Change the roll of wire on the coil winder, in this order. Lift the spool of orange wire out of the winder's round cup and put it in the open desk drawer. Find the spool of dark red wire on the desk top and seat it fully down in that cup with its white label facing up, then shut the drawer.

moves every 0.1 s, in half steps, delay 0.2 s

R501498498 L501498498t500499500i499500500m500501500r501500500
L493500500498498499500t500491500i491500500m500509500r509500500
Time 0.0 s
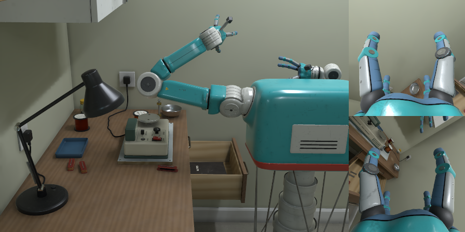C521 R617611667403507522519474595126t500427623i572500623m500572623r428500623e690675649 L547569672523507597597490477126t500573623i573500623m500427623r427500623e477608606

L485504502496492495500t500488500i488500500m500512500r512500500
L471512505492486490500t500489500i489500500m500511500r511500500
L459518510490480486500t500492500i489500500m500511500r511500500
L447522514487476483500t500494500i496500500m500504500r504500500
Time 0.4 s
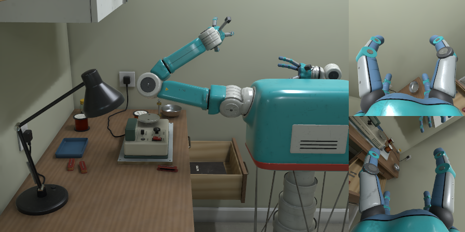C521 R617611667403507522519475595126t500427623i572500623m500572623r428500623e690675649 L542572673517510598598484485107t500560623i560500623m500440623r440500623e477609606

L441524515487472480500t500495500i496500500m500504500r504500500
L439524514488470478500t500502500i495500500m500505500r505500500
L439524514489470479500t500493501i480500499m500520499r520500499
L441526515489470479500t500498500i499500500m500501500r501500500
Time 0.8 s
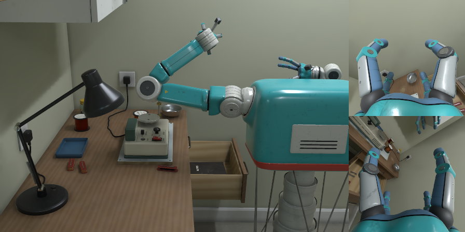C521 R617611667403507522519475595126t500427623i572500623m500572623r428500623e690675649 L531577676501518598596471504097t500555624i555500623m500445623r445500623e477613606

L441526515490470478500t500489499i488500499m500512499r512500499
L442524514490470478500t500502499i508500500m500492500r492500500
L444524515492470479500
L444524515494470480500i509500500m500491500r491500500
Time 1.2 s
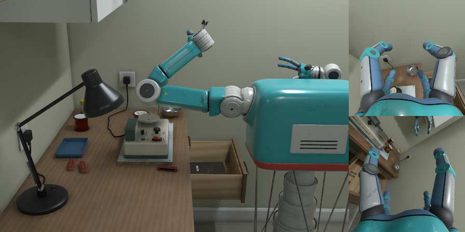C521 R617611667403507522519475595126t500427623i572500623m500572623r428500623e690675649 L517583680483526595586457527080t500549623i545500623m500455623r455500623e477615605

L441524515495468478500
L444524515495468478500
L446522516497468479500
L444522515498468477500
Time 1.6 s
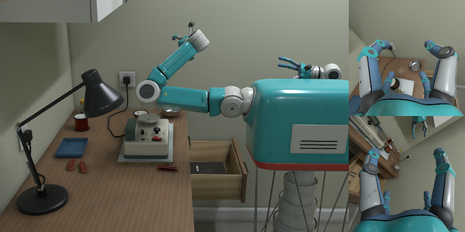C521 R617611667403507522519475595126t500427623i572500623m500572623r428500623e690675649 L504589683466534588569446548094t500554623i553500623m500447623r447500623e477616604

L444522515499470478500
L445524513499470478500
L445524513501468479500
L446522516501468479500
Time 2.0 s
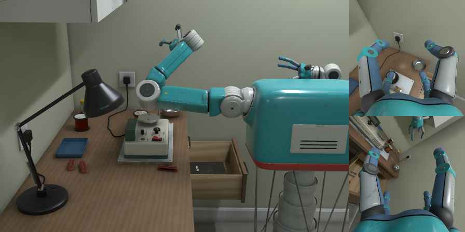C521 R617611667403507522519475595126t500427623i572500623m500572623r428500623e690675649 L490596686452543576543436564094t500554623i553500623m500447623r447500623e476616604

L446522516501468479500
L447522514503468480500e501482498
L447522514503468480500e502480501
L449522513504468482500
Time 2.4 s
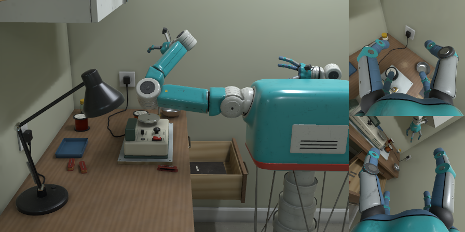C521 R617611667403507522519475595126t500427623i572500623m500572623r428500623e690675649 L480601689443549565520431570094t500554623i553500623m500447623r447500623e477614604

L452522513506466483500
L457524513506466483500
L463524510505466484500
L469526509505466484500
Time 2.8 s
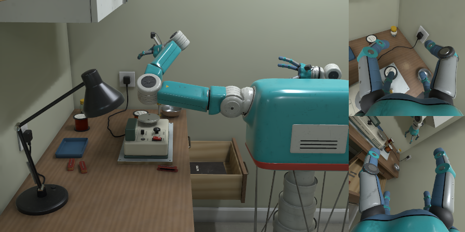C521 R617611667403507522519475595126t500427623i572500623m500572623r428500623e691675648 L469607692435555552493428569094t500554623i553500623m500447623r447500623e477610605

L474528508507466485500
L480530506507466488500
L485530505506464490500e505508534
L492532502506464490500e507506535
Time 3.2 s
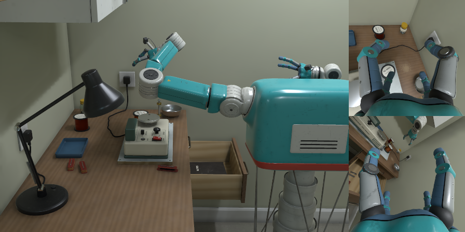C521 R617611667403507522519475595126t500427623i572500623m500572623r428500623e691675648 L463613693429560537469427560094t500554623i553500623m500447623r447500623e478606609

L497534501506464490500e506508532
L501534498508464491500e508504533
L506534499507464493500e506504528
L506536499507464493500e509504531
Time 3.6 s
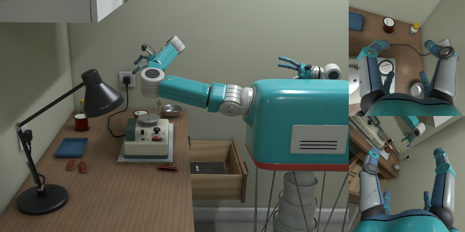C521 R617611667403507522519474595126t500427623i572500623m500572623r428500623e690675649 L462621693426564521449427545094t500554623i553500623m500447623r447500623e480608617

L506534499509464494500e508504529
L507536497508462495500e511504532
L507534497508462495500e510504530
L506536499509464494500e512502531
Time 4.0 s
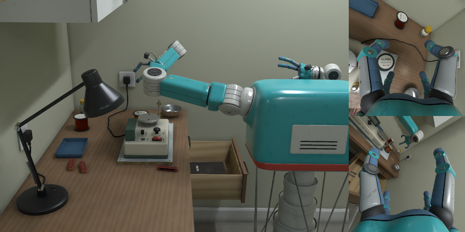C521 R617611667403507522519474595126t500427623i572500623m500572623r428500623e690675649 L463629693425566504436427524094t500554623i553500623m500447623r447500623e482608623

L506534499509464494500e512492526
L506534499508464495500e511490523
L506532499509462496500e513490525
L505534496509462496500e513492525
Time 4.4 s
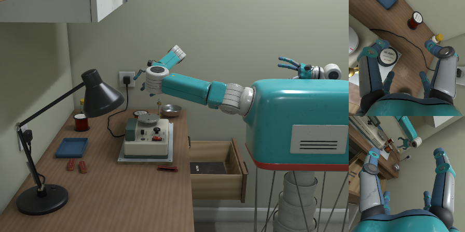C521 R617611667403507522519475595126t500427623i572500623m500572623r428500623e690675648 L464637693429569488430429502094t500554623i553500623m500447623r447500623e484608629

L506536499509464496500e511502523
L504530500508468498500e511504523
L505526496506470499500e512502519
L504520498506478499500
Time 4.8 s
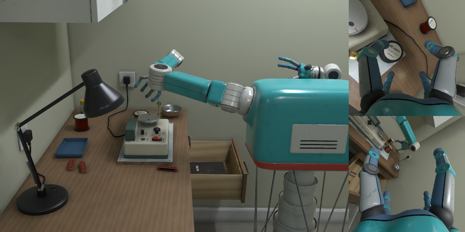C521 R617611667403507522519475595126t500427623i572500623m500572623r428500623e691675648 L465646692436572473432431476094t500554623i553500623m500447623r447500623e487607634

L503514499506486499500
L501506498503490499500
R499496497 L499502497e504496505
L500500500500498500500e502494501
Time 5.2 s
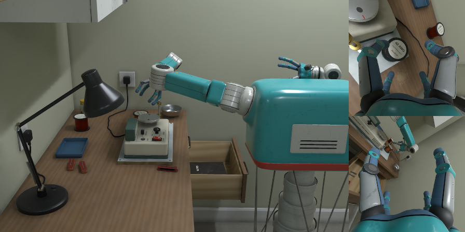C521 R617611667403507522519474595126t500427623i572500623m500572623r428500623e690675649 L466649692439573469435432467094t500554623i553500623m500447623r447500623e488608637

Le501494498
hold
hold
hold
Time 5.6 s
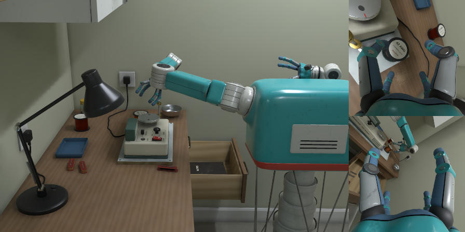C521 R617611667403507522519475595126t500427623i572500623m500572623r428500623e690675649 L466650692440573468435432466094t500554623i553500623m500447623r447500623e488607637

L499496497
hold
L500494496
hold
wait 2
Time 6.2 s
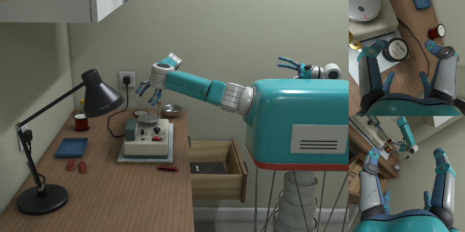C521 R617611667403507522519475595126t500427623i572500623m500572623r428500623e690675649 L466649691440573468435432466094t500554623i553500623m500447623r447500623e488607637

L498512492
L495530485502498501500e494498487
L490546478e491502485
L487554475e490508482
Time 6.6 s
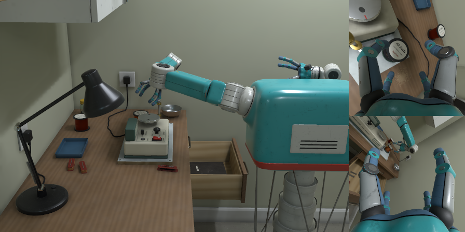C521 R617611667403507522519475595126t500427623i572500623m500572623r428500623e690675649 L466651690440573468435432466094t500554623i553500623m500447623r447500623e487607635

L483554478
L483546482
L485534486
L489526488
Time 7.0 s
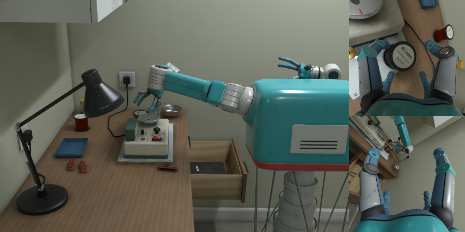C521 R617611667403507522519475595126t500427623i572500623m500572623r428500623e690675649 L463663686439573468436431466094t500554623i553500623m500447623r447500623e485609632

L491516492
L494508494
L498502496
hold
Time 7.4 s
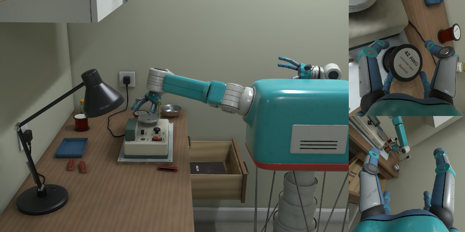C521 R617611667403507522519475595126t500427623i572500623m500572623r428500623e690675649 L460668684440573468436432466094t500554623i553500623m500446623r447500623e485610631

hold
hold
Li485500500r515500500
Li490500502r510500502
Li491500502r509500502
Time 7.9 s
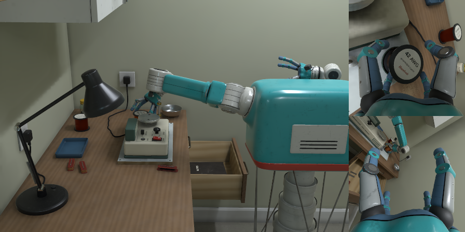C521 R617611667403507522519475595126t500427623i572500623m500572623r428500623e690675649 L460669684440573468436432465095t500554623i551500624m500446623r449500624e485610631

Li492500502r508500502
Li490500501r510500501
Li489500500r511500500
Li489500500r511500500
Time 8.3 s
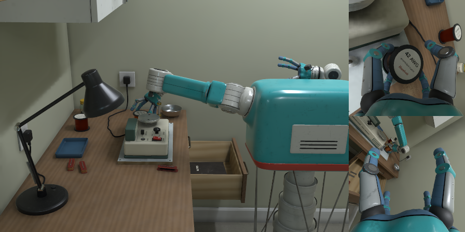C521 R617611667403507522519475595126t500427623i572500623m500572623r428500623e690675649 L460668684440573468436432465095t500554623i540500626m500446623r460500626e485610631

Li489500499r512500499
Li488500499
Lm500501500
Li489500498
hold
L498496499
L498486499
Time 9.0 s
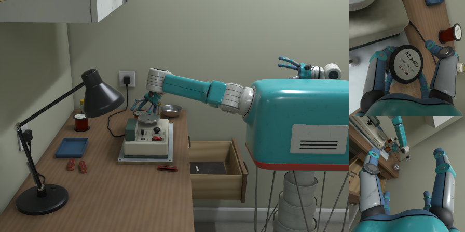C521 R617611667403507522519475595126t500427623i572500623m500572623r428500623e690675649 L460668684440573468436432466095t500554623i535500627m500446623r464500627e485610631

L499474497
L501458498
L503450499
L503452499
L503462499
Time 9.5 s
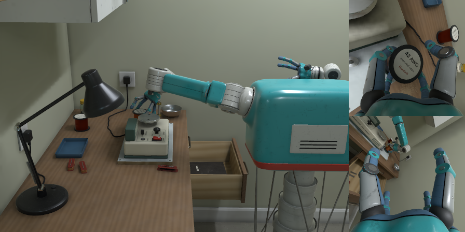C521 R617611667403507522519475595126t500427623i572500623m500572623r428500623e690675649 L460663684440573468436432465095t500554623i535500627m500446623r464500627e484608630

L501478498
L501490498
hold
hold
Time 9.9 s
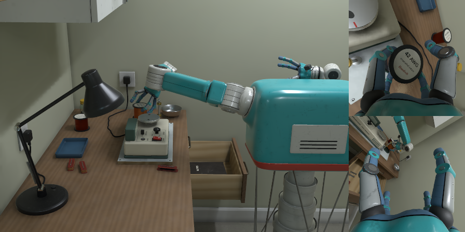C521 R617611667403507522519475595126t500427623i572500623m500572623r428500623e690675649 L460658684440573468436432465095t500554623i535500627m500446623r464500627e484606630

hold
hold
L503494499
hold
L503494499
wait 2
L509488512
L518484528
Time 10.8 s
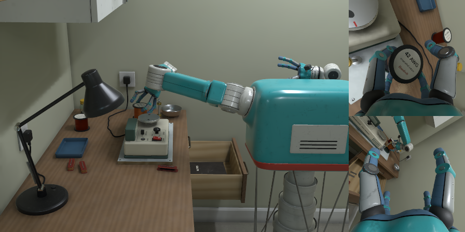C521 R617611667403507522519475595126t500427623i572500623m500572623r428500623e690675649 L460658684440573468436432465095t500554623i535500627m500446623r464500627e485606630

L534478547
L551478558e535502557
L574482551500506500500e537484554
L593488536500514500500e531474538
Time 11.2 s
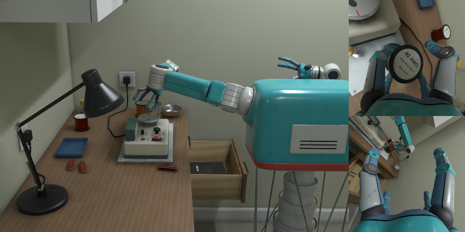C521 R617611667403507522519475595126t500427623i572500623m500572623r428500623e690675649 L465656692440573468436432465095t500554623i535500627m500446623r464500627e489608639

L601498511502520501500e521468523
L604508492502524501500e516464512
L603514482500524500500e516470512
L603514479498524499500e515486514
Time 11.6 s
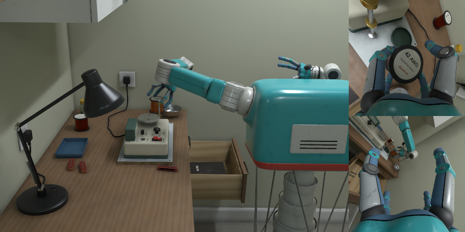C521 R617611667403507522519475595126t500427623i572500623m500572623r428500623e690675649 L485656698436573475433431473095t500554623i535500627m500446623r464500627e494601645

L603512479498526499500e521484520
L604514477500526500500e526484526
L604516480501526498500e537484535
L601526481500526500500e540494539
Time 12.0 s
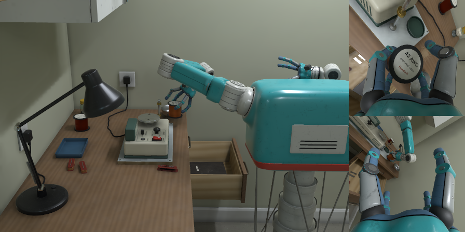C521 R617611668403507522519475595126t500427623i572500623m500572623r428500623e690675649 L507660695433573488428431487095t500554623i535500627m500446623r464500627e499597649

L594534481500526500500e544514544
L588546479500526500500e545526545
L577560482500526500500
L566574484500526500500
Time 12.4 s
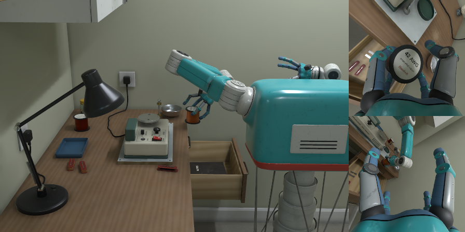C521 R617611667403507522519475595126t500427623i572500623m500572623r428500623e690675649 L530669691432573503427431503095t500554623i535500627m500446623r464500627e508600658

L550584488498524499500
L536590492501520498500
L523594493501518498500
L513598494500516500500
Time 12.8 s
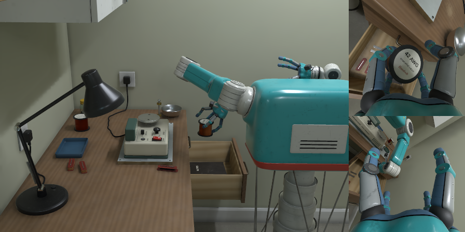C521 R617611667403507522519475595126t500427623i572500623m500572623r428500623e690675649 L542688689433573515429432516095t500554623i535500627m500446623r464500627e517611666

L505600496500514500500
L502600497500514500500
L499598497500514500500
L501598498501514498500
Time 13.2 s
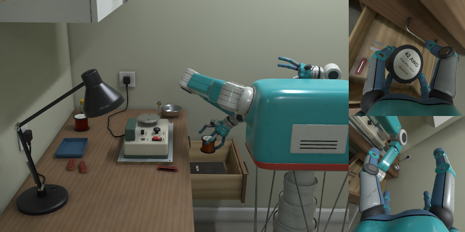C521 R617611667403507522519475595126t500427623i572500623m500572623r428500623e690675649 L543711688435573522431432524095t500554623i535500627m500446623r464500627e521627667

L502598497501514498500
L500596496500512500500e529566492
L500586496500512500500e530558490
L501572498503510499500e525550487
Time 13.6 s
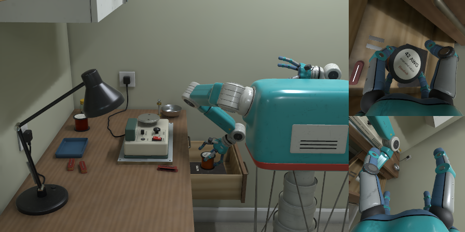C521 R617611667403507522519475595126t500427623i572500623m500572623r428500623e690675649 L543734688438573529434432531095t500554623i535500627m500446623r464500627e526642665

L501552498503506499500e519540488
L502538497e514530492
L501526498500502500500
L501518498
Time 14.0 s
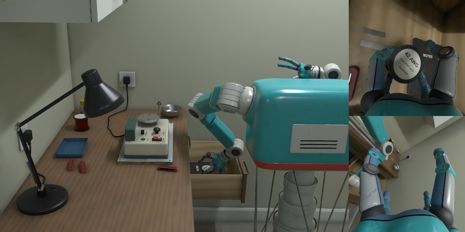C521 R617611667403507522519475595126t500427623i572500623m500572623r428500623e690675649 L543746688440573532435431534095t500554623i535500627m500446623r464500627e531651663

L501508498
hold
hold
hold
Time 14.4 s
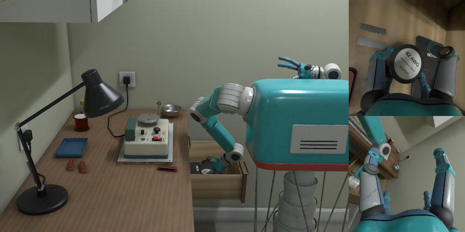C521 R617611667403507522519475595126t500427623i572500623m500572623r428500623e690675649 L543750688440573533436431534095t500554623i534500627m500446623r464500627e532653662

Li510500500r490500500
Li515500500r485500500
Li515500500r484500500
L498500499i513500499r487500499
Li508500498r493500498
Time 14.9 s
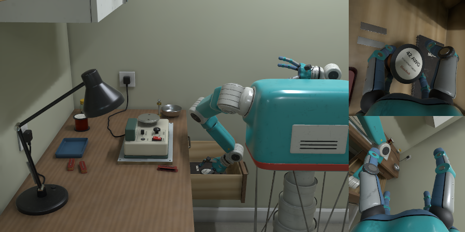C521 R617611667403507522519475595126t500427623i572500623m500572623r428500623e690675649 L543750688440573533436431534095t500554623i544500627m500446623r455500627e532654662

Li506500497r495500497
Li503500498r498500498
Lr500500499
hold
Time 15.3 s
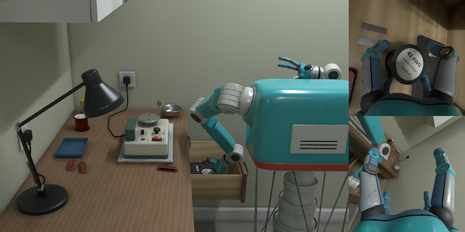C521 R617611667403507522519475595126t500427623i572500623m500572623r428500623e690675649 L543751688440573533436432534094t500554623i553500625m500446623r446500625e532654662

hold
hold
L507482497i499500499r500500499
L514464492t500497500m500505500r501500499
L519444488t500492500i492500500m500511500r508500500
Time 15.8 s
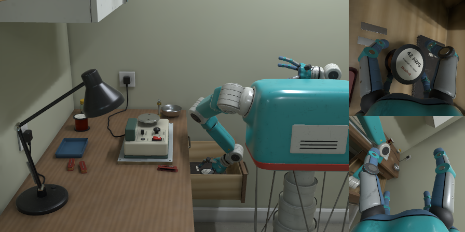C521 R617611667403507522519475595126t500427623i572500623m500572623r428500623e690675649 L544750688440573533436432534094t500554623i554500624m500446623r446500624e532653662

L519430488t500501500i500500499m500499500r500500499
L504412498t500503500
L486402508e467426515
L475396513i502500500r498500500e460416511
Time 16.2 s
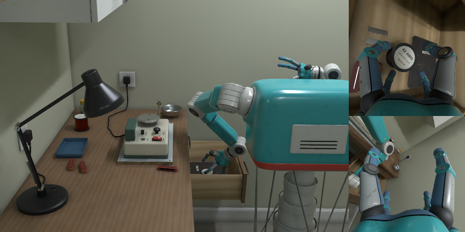C521 R617611667403507522519475595126t500427623i572500623m500572623r428500623e690675649 L547735686440573533435432534090t500552623i552500623m500449623r448500623e528644665

L473394514e458416502
L473396514
L473396514
L473396514
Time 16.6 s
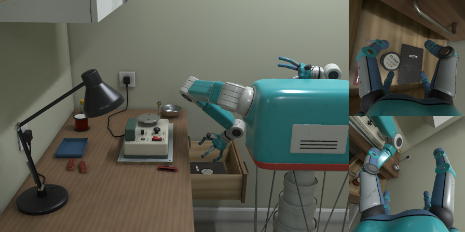C521 R617611667403507522519475595126t500427623i572500623m500572623r428500623e690675649 L541713689440573533435432534094t500553623i554500623m500447623r446500623e519626666

L469396516500498500500e462420479
L463400515499498502500
L456402515
L447408517501500503500
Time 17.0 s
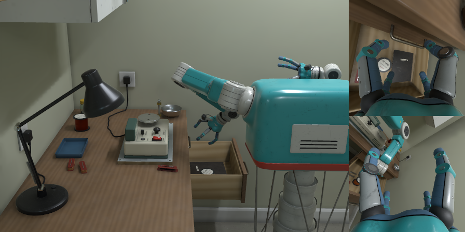C521 R617611667403507522519475595126t500427623i572500623m500572623r428500623e690675649 L533689693439573532435432534094t500553623i554500623m500447623r446500623e510609661

L439412519502500504500
L430420518502500504500e456450442
L423428518502498504500e457458440
L414438517504500505500e459468437
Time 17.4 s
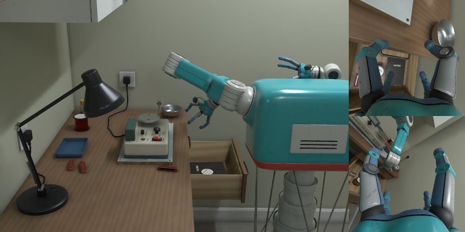C521 R617611667403507522519475595126t500427623i572500623m500572623r428500623e690675649 L519671697438571532437430533094t500553623i554500623m500447623r446500623e500597650

L410444517506500506500
L406452515503500507500
L404456514503500507500
L400460509503500507500
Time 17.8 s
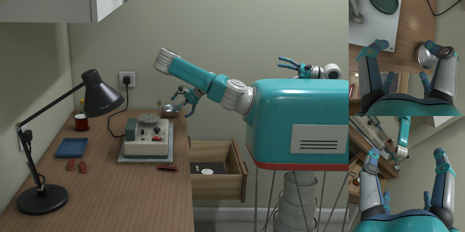C521 R617611667403507522519475595126t500427623i572500623m500572623r428500623e690675649 L502661700435568533439427531094t500553623i554500623m500447623r446500623e491592636

L399464503504498505500
L398468498504498505500
L399472492504498505500
L398476486502498504500
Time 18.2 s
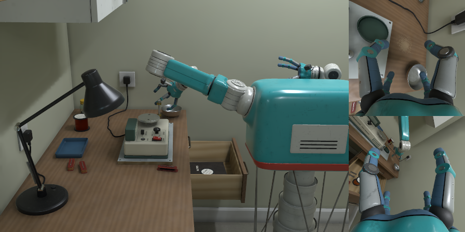C521 R617611667403507522519475595126t500427623i572500623m500572623r428500623e690675649 L477653701432565534442424529094t500553623i554500623m500447623r446500623e485592623

L397480481501496503500
L396482473502496501500
L399486470502496501500
L401490467502496501500
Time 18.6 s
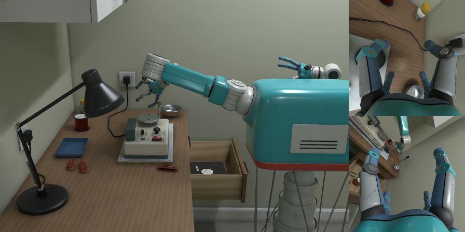C521 R617611667403507522519475595126t500427623i572500623m500572623r428500623e690675649 L457650698430564533442423527094t500553623i554500623m500447623r446500623e482593612

L402492465502494501500
L400492464500494500500
L400492464500494500500
L399496466
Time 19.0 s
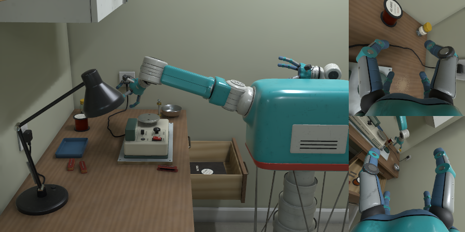C521 R617611667403507522519475595126t500427623i572500623m500572623r428500623e690675649 L436648690429563530442423525094t500553623i554500623m500447623r446500623e480593605

L398500467
L399508473500504500500
L405516479502506501500
L418518484502508501500
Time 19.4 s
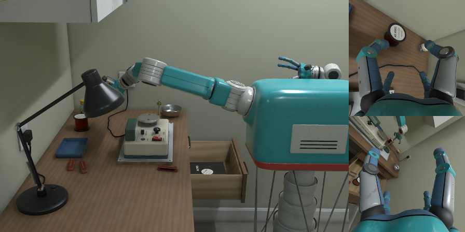C521 R617611667403507522519475595126t500427623i572500623m500572623r428500623e690675649 L414649683429564530441423525094t500553623i554500623m500447623r446500623e480594604

L434518489500510500500e502508534
L452512494500508500500
L468504499502506501500
L480506495
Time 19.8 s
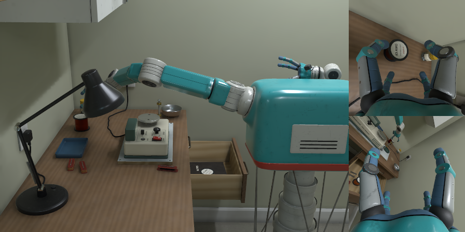C521 R617611667403507522519475595126t500427623i572500623m500572623r428500623e690675649 L398653681431564535443423529094t500553623i554500623m500447623r446500623e480596610

L488502497502502501500
hold
L498498499
hold
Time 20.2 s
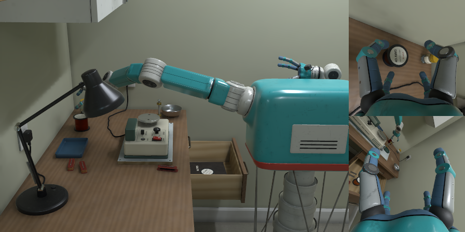C521 R617611667403507522519475595126t500427623i572500623m500572623r428500623e690675649 L396654681431563536444422529094t500553623i554500623m500447623r446500623e481597612

hold
L500514500498500499500
L497532501497500498500
L492550502496500495500
L488556504
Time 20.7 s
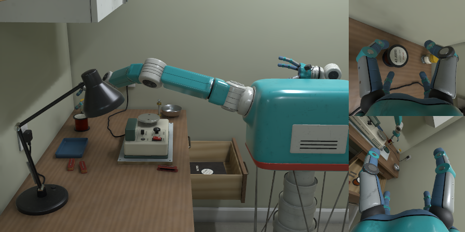C521 R617611667403507522519475595126t500427623i572500623m500572623r428500623e690675649 L395656681432564536444423529094t500553623i554500623m500447623r446500623e481599614

L484554507499500497500
L480546509
L483534508
L487526506
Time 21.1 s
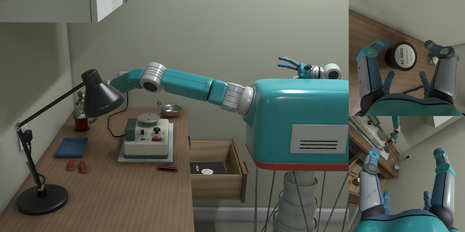C521 R617611667403507522519475595126t500427623i572500623m500572623r428500623e690675649 L392669683433566535442425531094t500553623i554500623m500446623r446500623e481608623

L492516502
L494510501
hold
L498498499
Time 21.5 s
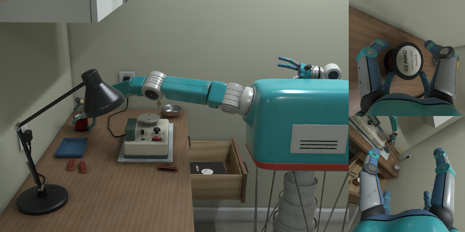C521 R617611667403507522519475595126t500427623i572500623m500572623r428500623e690675649 L390674684433566535442425531094t500553623i554500623m500446623r446500623e482616626

hold
hold
Li491500500r509500500
Li487500501r514500501
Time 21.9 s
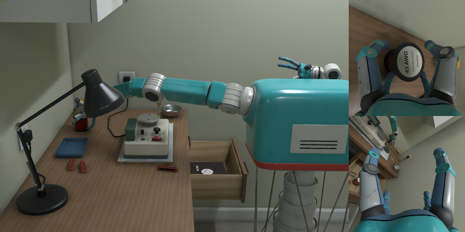C521 R617611667403507522519475595126t500427623i572500623m500572623r428500623e690675649 L390674684433566535442425531094t500553623i554500623m500446623r446500623e482616626

Li492500502r509500502
Li493500502r508500502
Li492500502r508500502
Li491500501r510500501
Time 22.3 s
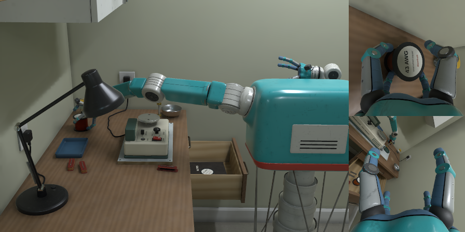C521 R617611667403507522519475595126t500427623i572500623m500572623r428500623e690675649 L390674684433566535442425531094t500554623i544500625m500446623r457500625e482616626

Li490500500r510500500
Li489500500r511500499
Li489500499r512500498
Li489500499
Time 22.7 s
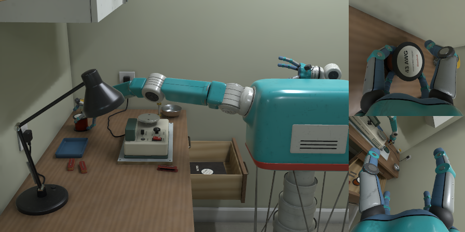C521 R617611667403507522519475595126t500427623i572500623m500572623r428500623e690675649 L390674684433566535442425531094t500554623i535500626m500446623r464500626e482616626

hold
Lr512500498
L501496498
L504486498
L505472496
L511456493
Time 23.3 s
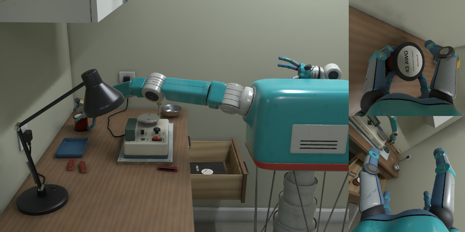C521 R617611667403507522519475595126t500427623i572500623m500572623r428500623e690675649 L390674684434566535442425531094t500554623i535500627m500446623r464500626e482615626

L516446489
L517452487
L514466490
L508480495
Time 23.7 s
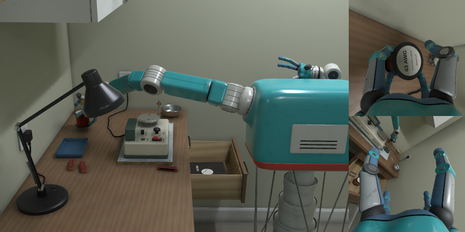C521 R617611667403507522519475595126t500427623i572500623m500572623r428500623e690675649 L393666682433566535442425531094t500554623i536500627m500446623r465500626e481605620

L504488498
hold
hold
L501492498
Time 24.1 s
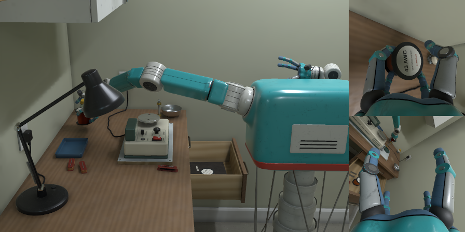C521 R617611667403507522519475595126t500427623i572500623m500572623r428500623e690675649 L394664682433566535442425531094t500554623i536500627m500446623r465500626e481603619

hold
L501492498
L501490498
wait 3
L511484505500496500500
L523470512500490500500
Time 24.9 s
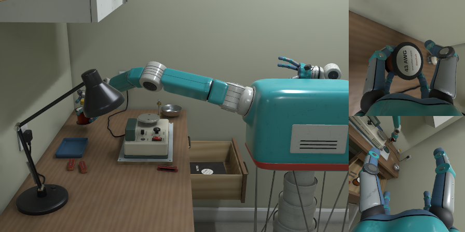C521 R617611667403507522519475595126t500427623i572500623m500572623r428500623e690675649 L394664682433566535442425531094t500554623i536500627m500446623r465500626e481602619

L541452521500480500500
L555442525498472499500
L570440527500466500500
L580446523500464500500
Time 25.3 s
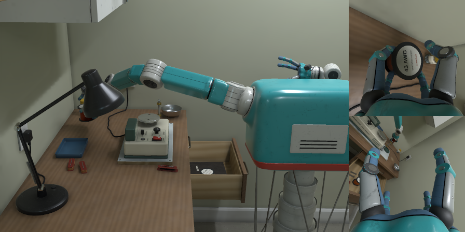C521 R617611667403507522519475595126t500427623i572500623m500572623r428500623e690675649 L401656686430567525437425523094t500554623i536500627m500446623r465500626e482597618

L588460517500464500500
L594474511499464502500
L601488504499464502500
L605500497498464499500
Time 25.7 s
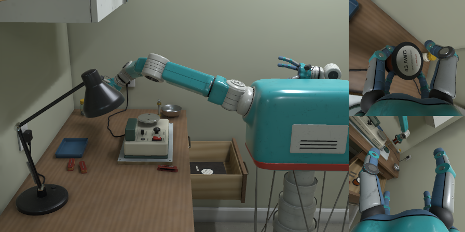C521 R617611667403507522519475595126t500427623i572500623m500572623r428500623e690675649 L419648689425566506434425505094t500554623i536500627m500446623r465500626e484593621

L604508492498464499500
L605514490498464499500
L602522488498464499500
L593528487498466499500
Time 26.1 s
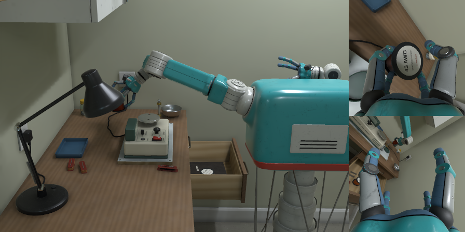C521 R617611667403507522519475595126t500427623i572500623m500572623r428500623e690675649 L442650688426566486435425487094t500554623i536500627m500446623r465500626e487592627

L576536488498468499500
L557542488500472500500e518512539
L538538488500480500500e514510530
L522526490500486500500
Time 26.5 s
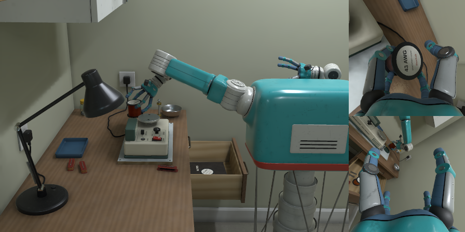C521 R617611667403507522519475595126t500427623i572500623m500572623r428500623e690675649 L458659686431566469440425473094t500554623i536500627m500446623r465500626e490594636

L510510495
hold
hold
hold
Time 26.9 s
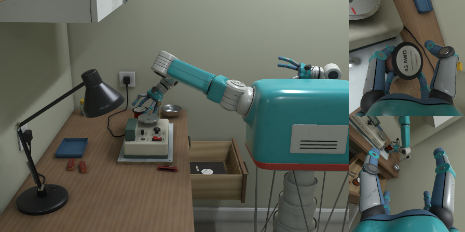C521 R617611667403507522519475595126t500427623i572500623m500572623r428500623e690675649 L461663685433566465442425469094t500554623i536500627m500446623r465500626e491595638

L502502497
L504508498
L504512498
L501512498
L501512498
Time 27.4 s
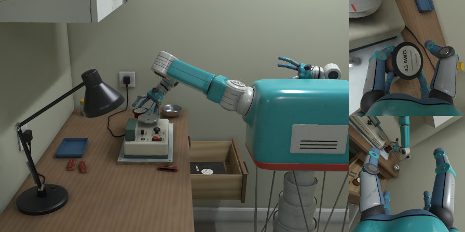C521 R617611667403507522519475595126t500427623i572500623m500572623r428500623e690675649 L461665685433566465442425469094t500554623i536500627m500446623r465500626e492596639

L503512499
Li491500498
Lm500496500
Lm500498500r513500497
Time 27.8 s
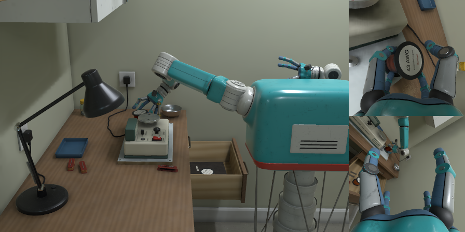C521 R617611667403507522519475595126t500427623i572500623m500572623r428500623e690675649 L462668685433566465442425469092t500554623i535500627m500448623r464500627e492597640

Li488500498r510500498
hold
L498488496
L498478496
L499472497
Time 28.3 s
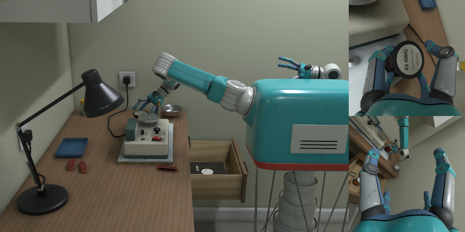C521 R617611667403507522519475595126t500427623i572500623m500572623r428500623e690675649 L462668685433566465442425469093t500554623i536500627m500447623r466500626e492597640

L503472499500500500500
L502478501
L500484500
L501488498
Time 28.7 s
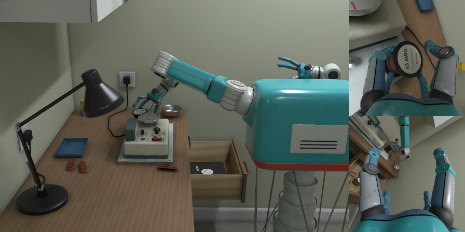C521 R617611667403507522519475595126t500427623i572500623m500572623r428500623e690675649 L461664685434566465441425470094t500554623i536500627m500446623r465500626e491596638

hold
hold
hold
L503504499
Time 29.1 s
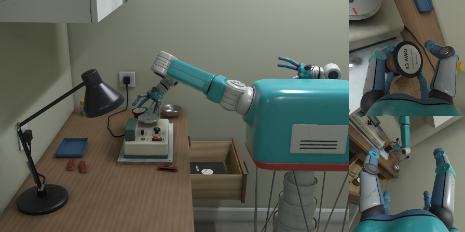C521 R617611667403507522519475595126t500427623i572500623m500572623r428500623e690675649 L461664685434566465441425469094t500554623i536500627m500446623r465500626e491596638

L503516499
L500520500
L500516500
L501510498
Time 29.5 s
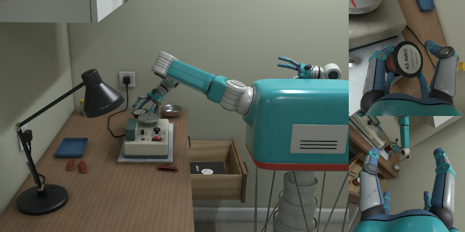C521 R617611667403507522519475595126t500427623i572500623m500572623r428500623e690675649 L462667685433566465442425469094t500554623i536500627m500446623r465500626e492597639

hold
hold
L498488496
L498478496
L499474497
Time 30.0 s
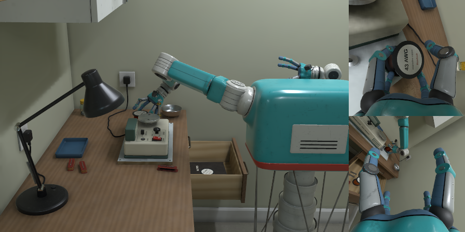C521 R617611667403507522519475595126t500427623i572500623m500572623r428500623e690675649 L462668685433566465442425470094t500554623i536500627m500446623r465500626e492598640

L503474499
L503478499
L501482498
hold
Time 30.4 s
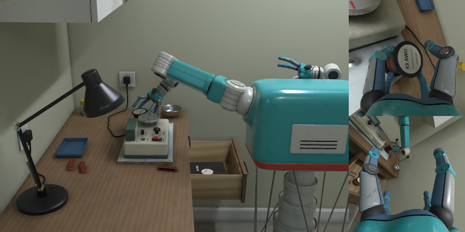C521 R617611667403507522519475595126t500427623i572500623m500572623r428500623e690675649 L461664685434566465441425469094t500554623i536500627m500446623r465500626e491596638

hold
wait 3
L502496497
hold
hold
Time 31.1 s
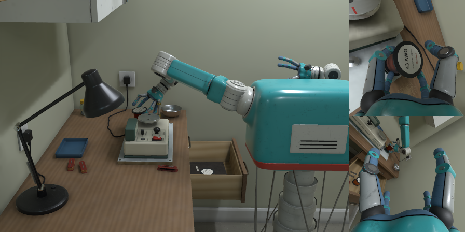C521 R617611667403507522519475595126t500427623i572500623m500572623r428500623e690675649 L461663685434566465441425469094t500554623i536500627m500446623r465500626e491596638

hold
L501504498
L501514498
L501518498
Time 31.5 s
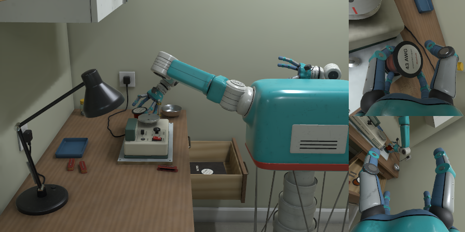C521 R617611667403507522519475595126t500427623i572500623m500572623r428500623e690675649 L461664685434566465441425469094t500554623i536500627m500446623r465500626e491596638

L500514500
L501508498
hold
hold
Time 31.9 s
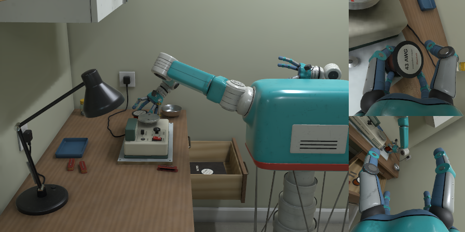C521 R617611667403507522519475595126t500427623i572500623m500572623r428500623e690675649 L462668685433566465442425469094t500554623i536500627m500446623r465500626e492598640

hold
Li515500500r485500500
hold
Li516500500r485500500
L501500498i511500498r488500498
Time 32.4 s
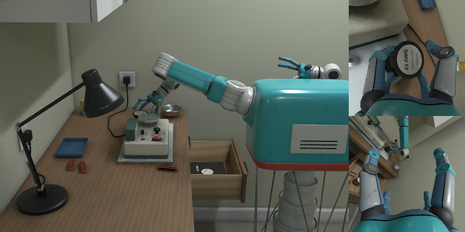C521 R617611667403507522519475595126t500427623i572500623m500572623r428500623e690675649 L461668685433566465442425469094t500554623i544500627m500446623r457500627e492598640

L501500498i506500497r492500497
Li504500497
Li501500498r498500498
hold
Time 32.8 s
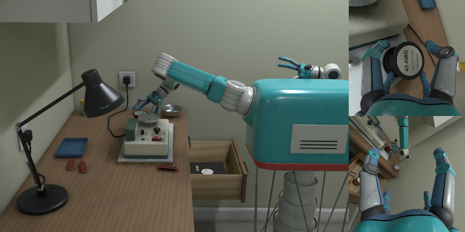C521 R617611667403507522519475595126t500427623i572500623m500572623r428500623e690675649 L461669685433566465442425469093t500554623i554500625m500447623r446500624e491598640

hold
L505486503i500500499r501500500
L512470507e509482505
L519452514e510478506
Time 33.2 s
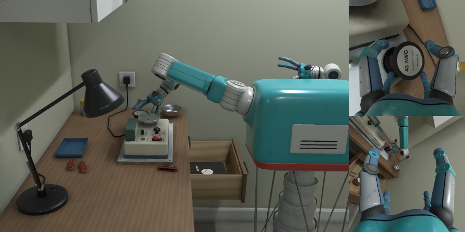C521 R617611667403507522519475595126t500427623i572500623m500572623r428500623e690675649 L462668685433566465442425469093t500553623i554500624m500447623r445500623e492598640

L522440518
L517438518
L513438517
L509450512
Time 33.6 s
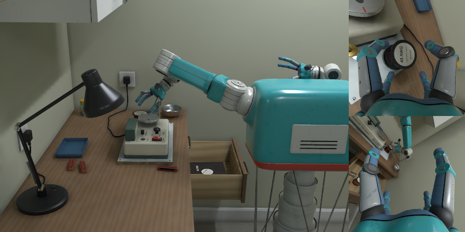C521 R617611667403507522519475595126t500427623i572500623m500572623r428500623e690675649 L466655689433566465442425469094t500553623i554500623m500446623r446500624e494593640

L505464508
L502482504
hold
hold
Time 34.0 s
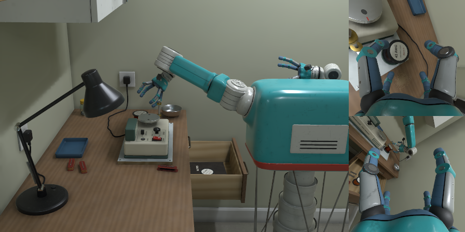C521 R617611667403507522519475595126t500427623i572500623m500572623r428500623e690675649 L467649691433566465442425469094t500553623i554500623m500446623r446500624e495591641

L499496497
L503496499t500496500i495500500m500504500r503500500
L514494508499506497500t500488500i488500500m500512500r511500500
L531492519498512496500i488500500m500512500r511500500
L555488529497520493500i488500500m500512500r511500500
L576490537495526492500t500496500i488500500m500512500r512500500
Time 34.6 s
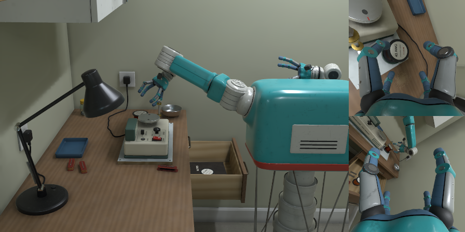C521 R617611667403507522519475595126t500427623i572500623m500572623r428500623e690675649 L469649692433567467440425471080t500546623i547500623m500453623r452500624e496591642

L593496536495530492500t500493500i488500500m500512500r512500500
L604506527495532492500t500488500i488500500m500512500r513500500e528488527
L605520509493532493500t500488500i488500500m500513500r513500500e526492526
L604530496491530495500t500487500i488500500m500513500r513500500e525498525
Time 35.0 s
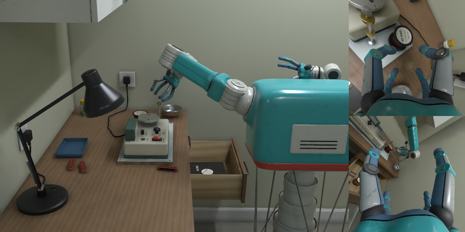C521 R617611667403507522519475595126t500427623i572500623m500572623r428500623e690675649 L486648700431569478432428487058t500538623i533500623m500467623r465500624e501589647

L599540484492528497500t500487500i488500500m500513500r514500500
L597544476493526500500t500487500i489500500m500506500r509500500
L596546470493524500500t500494499i494500499m500506499r507500499
L595546472491524499500t500495499i496500499m500504499r505500499
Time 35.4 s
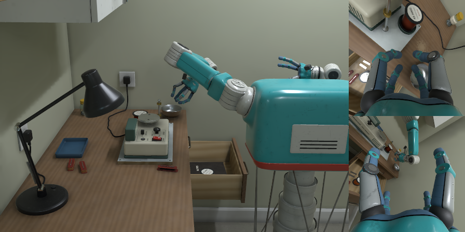C521 R617611667403507522519475595126t500427623i572500623m500572623r428500623e690675649 L509656700429570489429430507027t500521624i520500624m500481624r480500624e506589653

L595548472491524499500t500494497i491500496m500511496r511500495
L595548472493524500500t500497500i498500500m500502500r502500500
L595546472493526500500t500495498i492500496m500508496r509500496e564522544
L595546472492526502500t500501502i503500502m500497502r497500502
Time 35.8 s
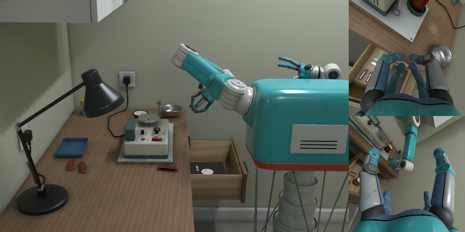C521 R617611667403507522519475595126t500427623i572500623m500572623r428500623e690675649 L532668693428569499433431526010t500513622i511500621m500489622r490500621e516594662

L595546472492524502500
L595548472493524500500m500496502r495500502e585528538
L595548472493524500500t500501500i502500501e599520533
L597546473492524502500
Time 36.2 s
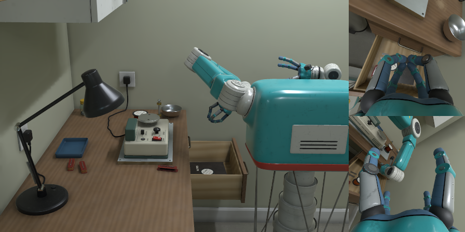C521 R617611667403507522519475595126t500427623i572500623m500572623r428500623e690675649 L550678689428569508439432540013t500513623i513500623m500487623r488500623e533600671

L594548474492524502500
L591550474492524502500
L588556472492524502500
L582566473492520502500
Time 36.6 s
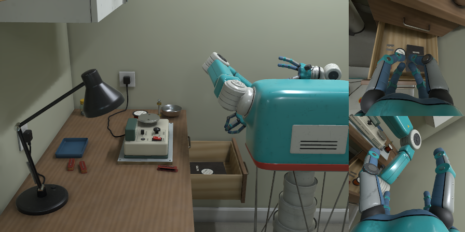C521 R617611667403507522519475595126t500427623i572500623m500572623r428500623e690675649 L573690683429568518450434556014t500514623i513500623m500486623r486500623e554609676

L572576474491516504500
L562584475489514503500
L552590476489512503500
L544596478489508503500
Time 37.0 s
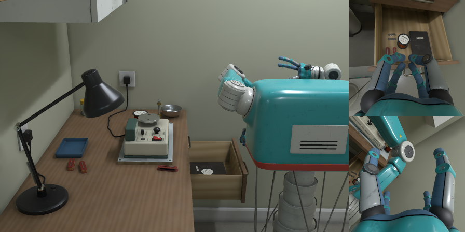C521 R617611667403507522519475595126t500427623i572500623m500572623r428500623e690675649 L590707677430568522460437567014t500514623i513500623m500486623r486500623e571625674

L538596481490506501500
L532592482492504502500
L521578485492504502500
L506560487
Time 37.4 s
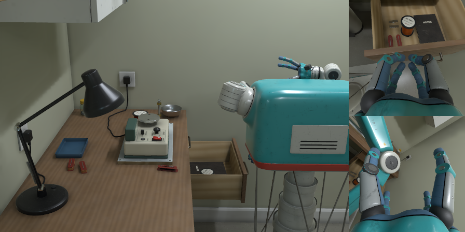C521 R617611667403507522519475595126t500427623i572500623m500572623r428500623e690675649 L598728673429568520465442573014t500514623i513500623m500486623r486500623e582642666

L478536494497502501500
L455516496e463510507
L442504499
L434498499
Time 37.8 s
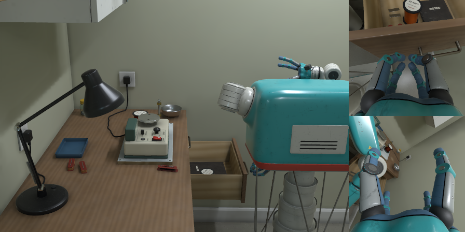C521 R617611667403507522519475595126t500427623i572500623m500572623r428500623e690675649 L596737671429568519467444576014t500514623i513500623m500486623r486500623e581649663

L420496500
L395498503i507500503
L385498504i508500503
L385498504t500502501i509500504
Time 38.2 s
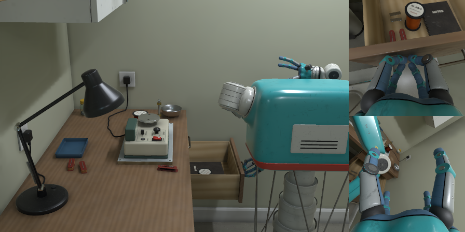C521 R617611667403507522519475595126t500427623i572500623m500572623r428500623e690675649 L582737671429568519467444576013t500512622i508500621m500486623r486500623e569646668

L385498504i511500504
L385498504i512500504e407484506
L385498504t500502501i512500504e393494495
L385498504t500502501i513500504e386496483
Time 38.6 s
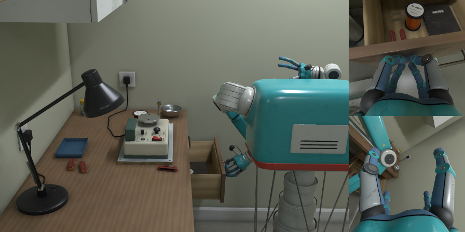C521 R617611667403507522519475595126t500427623i572500623m500572623r428500623e690675649 L560737671429568519467444576013t500513623i509500621m500486623r486500623e552643671

L383496503i513500505e392492478
L386496502i513500505
L392496504502500501500t500500501i514500505
L402496503t500499500e422486470
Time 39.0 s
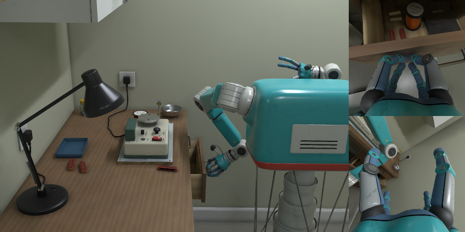C521 R617611667403507522519475595126t500427623i572500623m500572623r428500623e690675649 L535737671429568519466445576015t500515623i511500622m500486623r486500623e531641667

L421496503i514500504e434492471
L440496503e458490481
L455496500i514500504
L460496501
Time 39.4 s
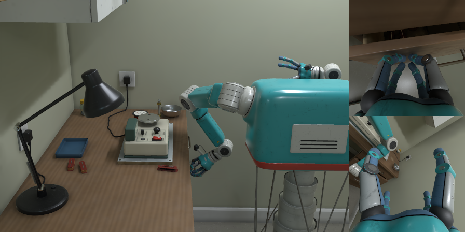C521 R617611667403507522519475595126t500427623i572500623m500572623r428500623e690675649 L519737671430568519466444576014t500514624i513500623m500486623r486500623e518639662

L462496500
L467496501i514500505
L468496502i516500505
L469498504t500501500i518500506
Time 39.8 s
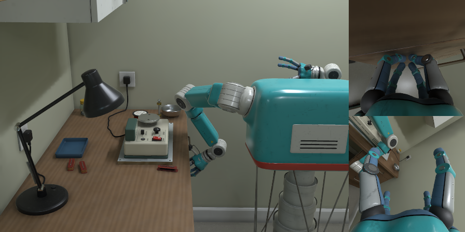C521 R618611667403507522519475595126t500427623i572500623m500572623r428500623e690675649 L515737671430569519466445576013t500513623i510500622m500486623r486500623e515638661

Li520500506
Li521500507
L474498505t500507501i526500506m500496500r496500500
L483494504t500517501i537500504m500487500r487500500
L497488501t500529500i550500500m500480500r480500500
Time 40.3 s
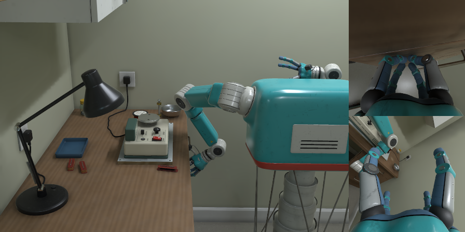C521 R618611667403507522519475595126t500427623i572500623m500572623r428500623e690675649 L515737671430569518466445576014t500513622i509500621m500486623r486500623e515638661

L522476495t500535499i561500495m500474500r474500500
L543468487t500541495i564500490m500472500r472500500
L562466484t500525499i560500486m500472500r472500500e531494519
L578464485t500518501i550500482m500472499r472500499e542496524
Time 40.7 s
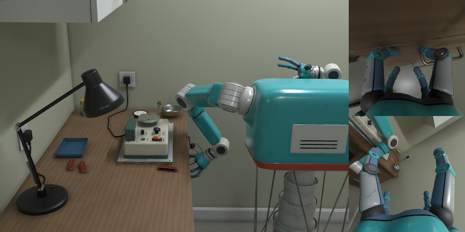C521 R617611667403507522519475595126t500427623i572500623m500572623r428500623e690675649 L521733670429568519466444576077t500551621i549500621m500460624r460500624e518637663

L587462485t500510504i519500497m500477500r477500500e546500524
L585464484t500505502i497500505m500484499r484500499e548504521
L571468488t500503500i485500510
L560472490t500502500i484500509
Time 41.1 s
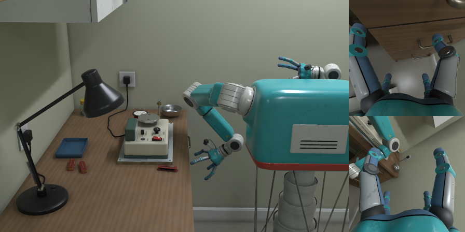C521 R617611667403507522519475595126t500427623i572500623m500572623r428500623e690675649 L538726667429568519466444576126t500571624i589500614m500429623r429500624e527637667

L543480491
L529486495t500501500
L514492497
hold
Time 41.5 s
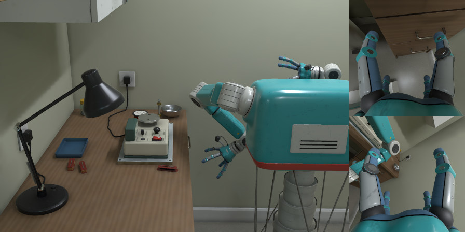C521 R617611667403507522519475595126t500427623i572500623m500572623r428500623e690675649 L549722665429568519466444576126t500573623i574500623m500427623r427500623e533638669

L501498498
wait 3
L498498499
L497498501
hold
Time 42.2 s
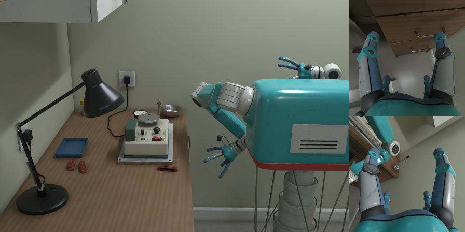C521 R617611667403507522519475595126t500427623i572500623m500572623r428500623e690675649 L549722665429568519466444576126t500573623i573500623m500427623r427500623e534638669

hold
hold
hold
hold
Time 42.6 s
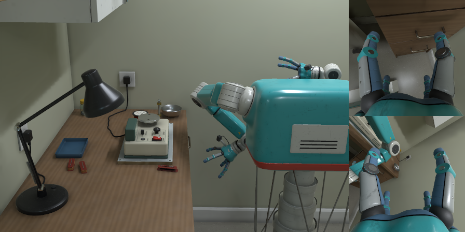C521 R617611667403507522519475595126t500427623i572500623m500572623r428500623e690675649 L549722665429568519466444576126t500573623i573500623m500427623r427500623e534638669

hold
hold
hold
hold
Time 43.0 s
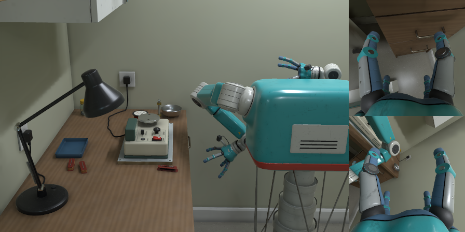C521 R617611667403507522519475595126t500427623i572500623m500572623r428500623e690675649 L549722665429568519466444576126t500573623i573500623m500427623r427500623e534638669

hold
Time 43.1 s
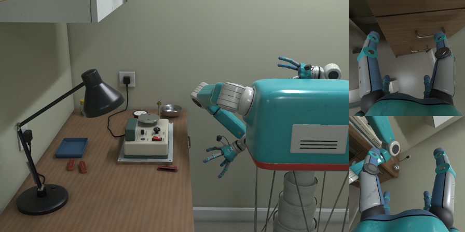C521 R617611667403507522519475595126t500427623i572500623m500572623r428500623e690675649 L549722665429568519466444576126t500573623i573500623m500427623r427500623e534638669

hold
hold
hold
hold
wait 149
done
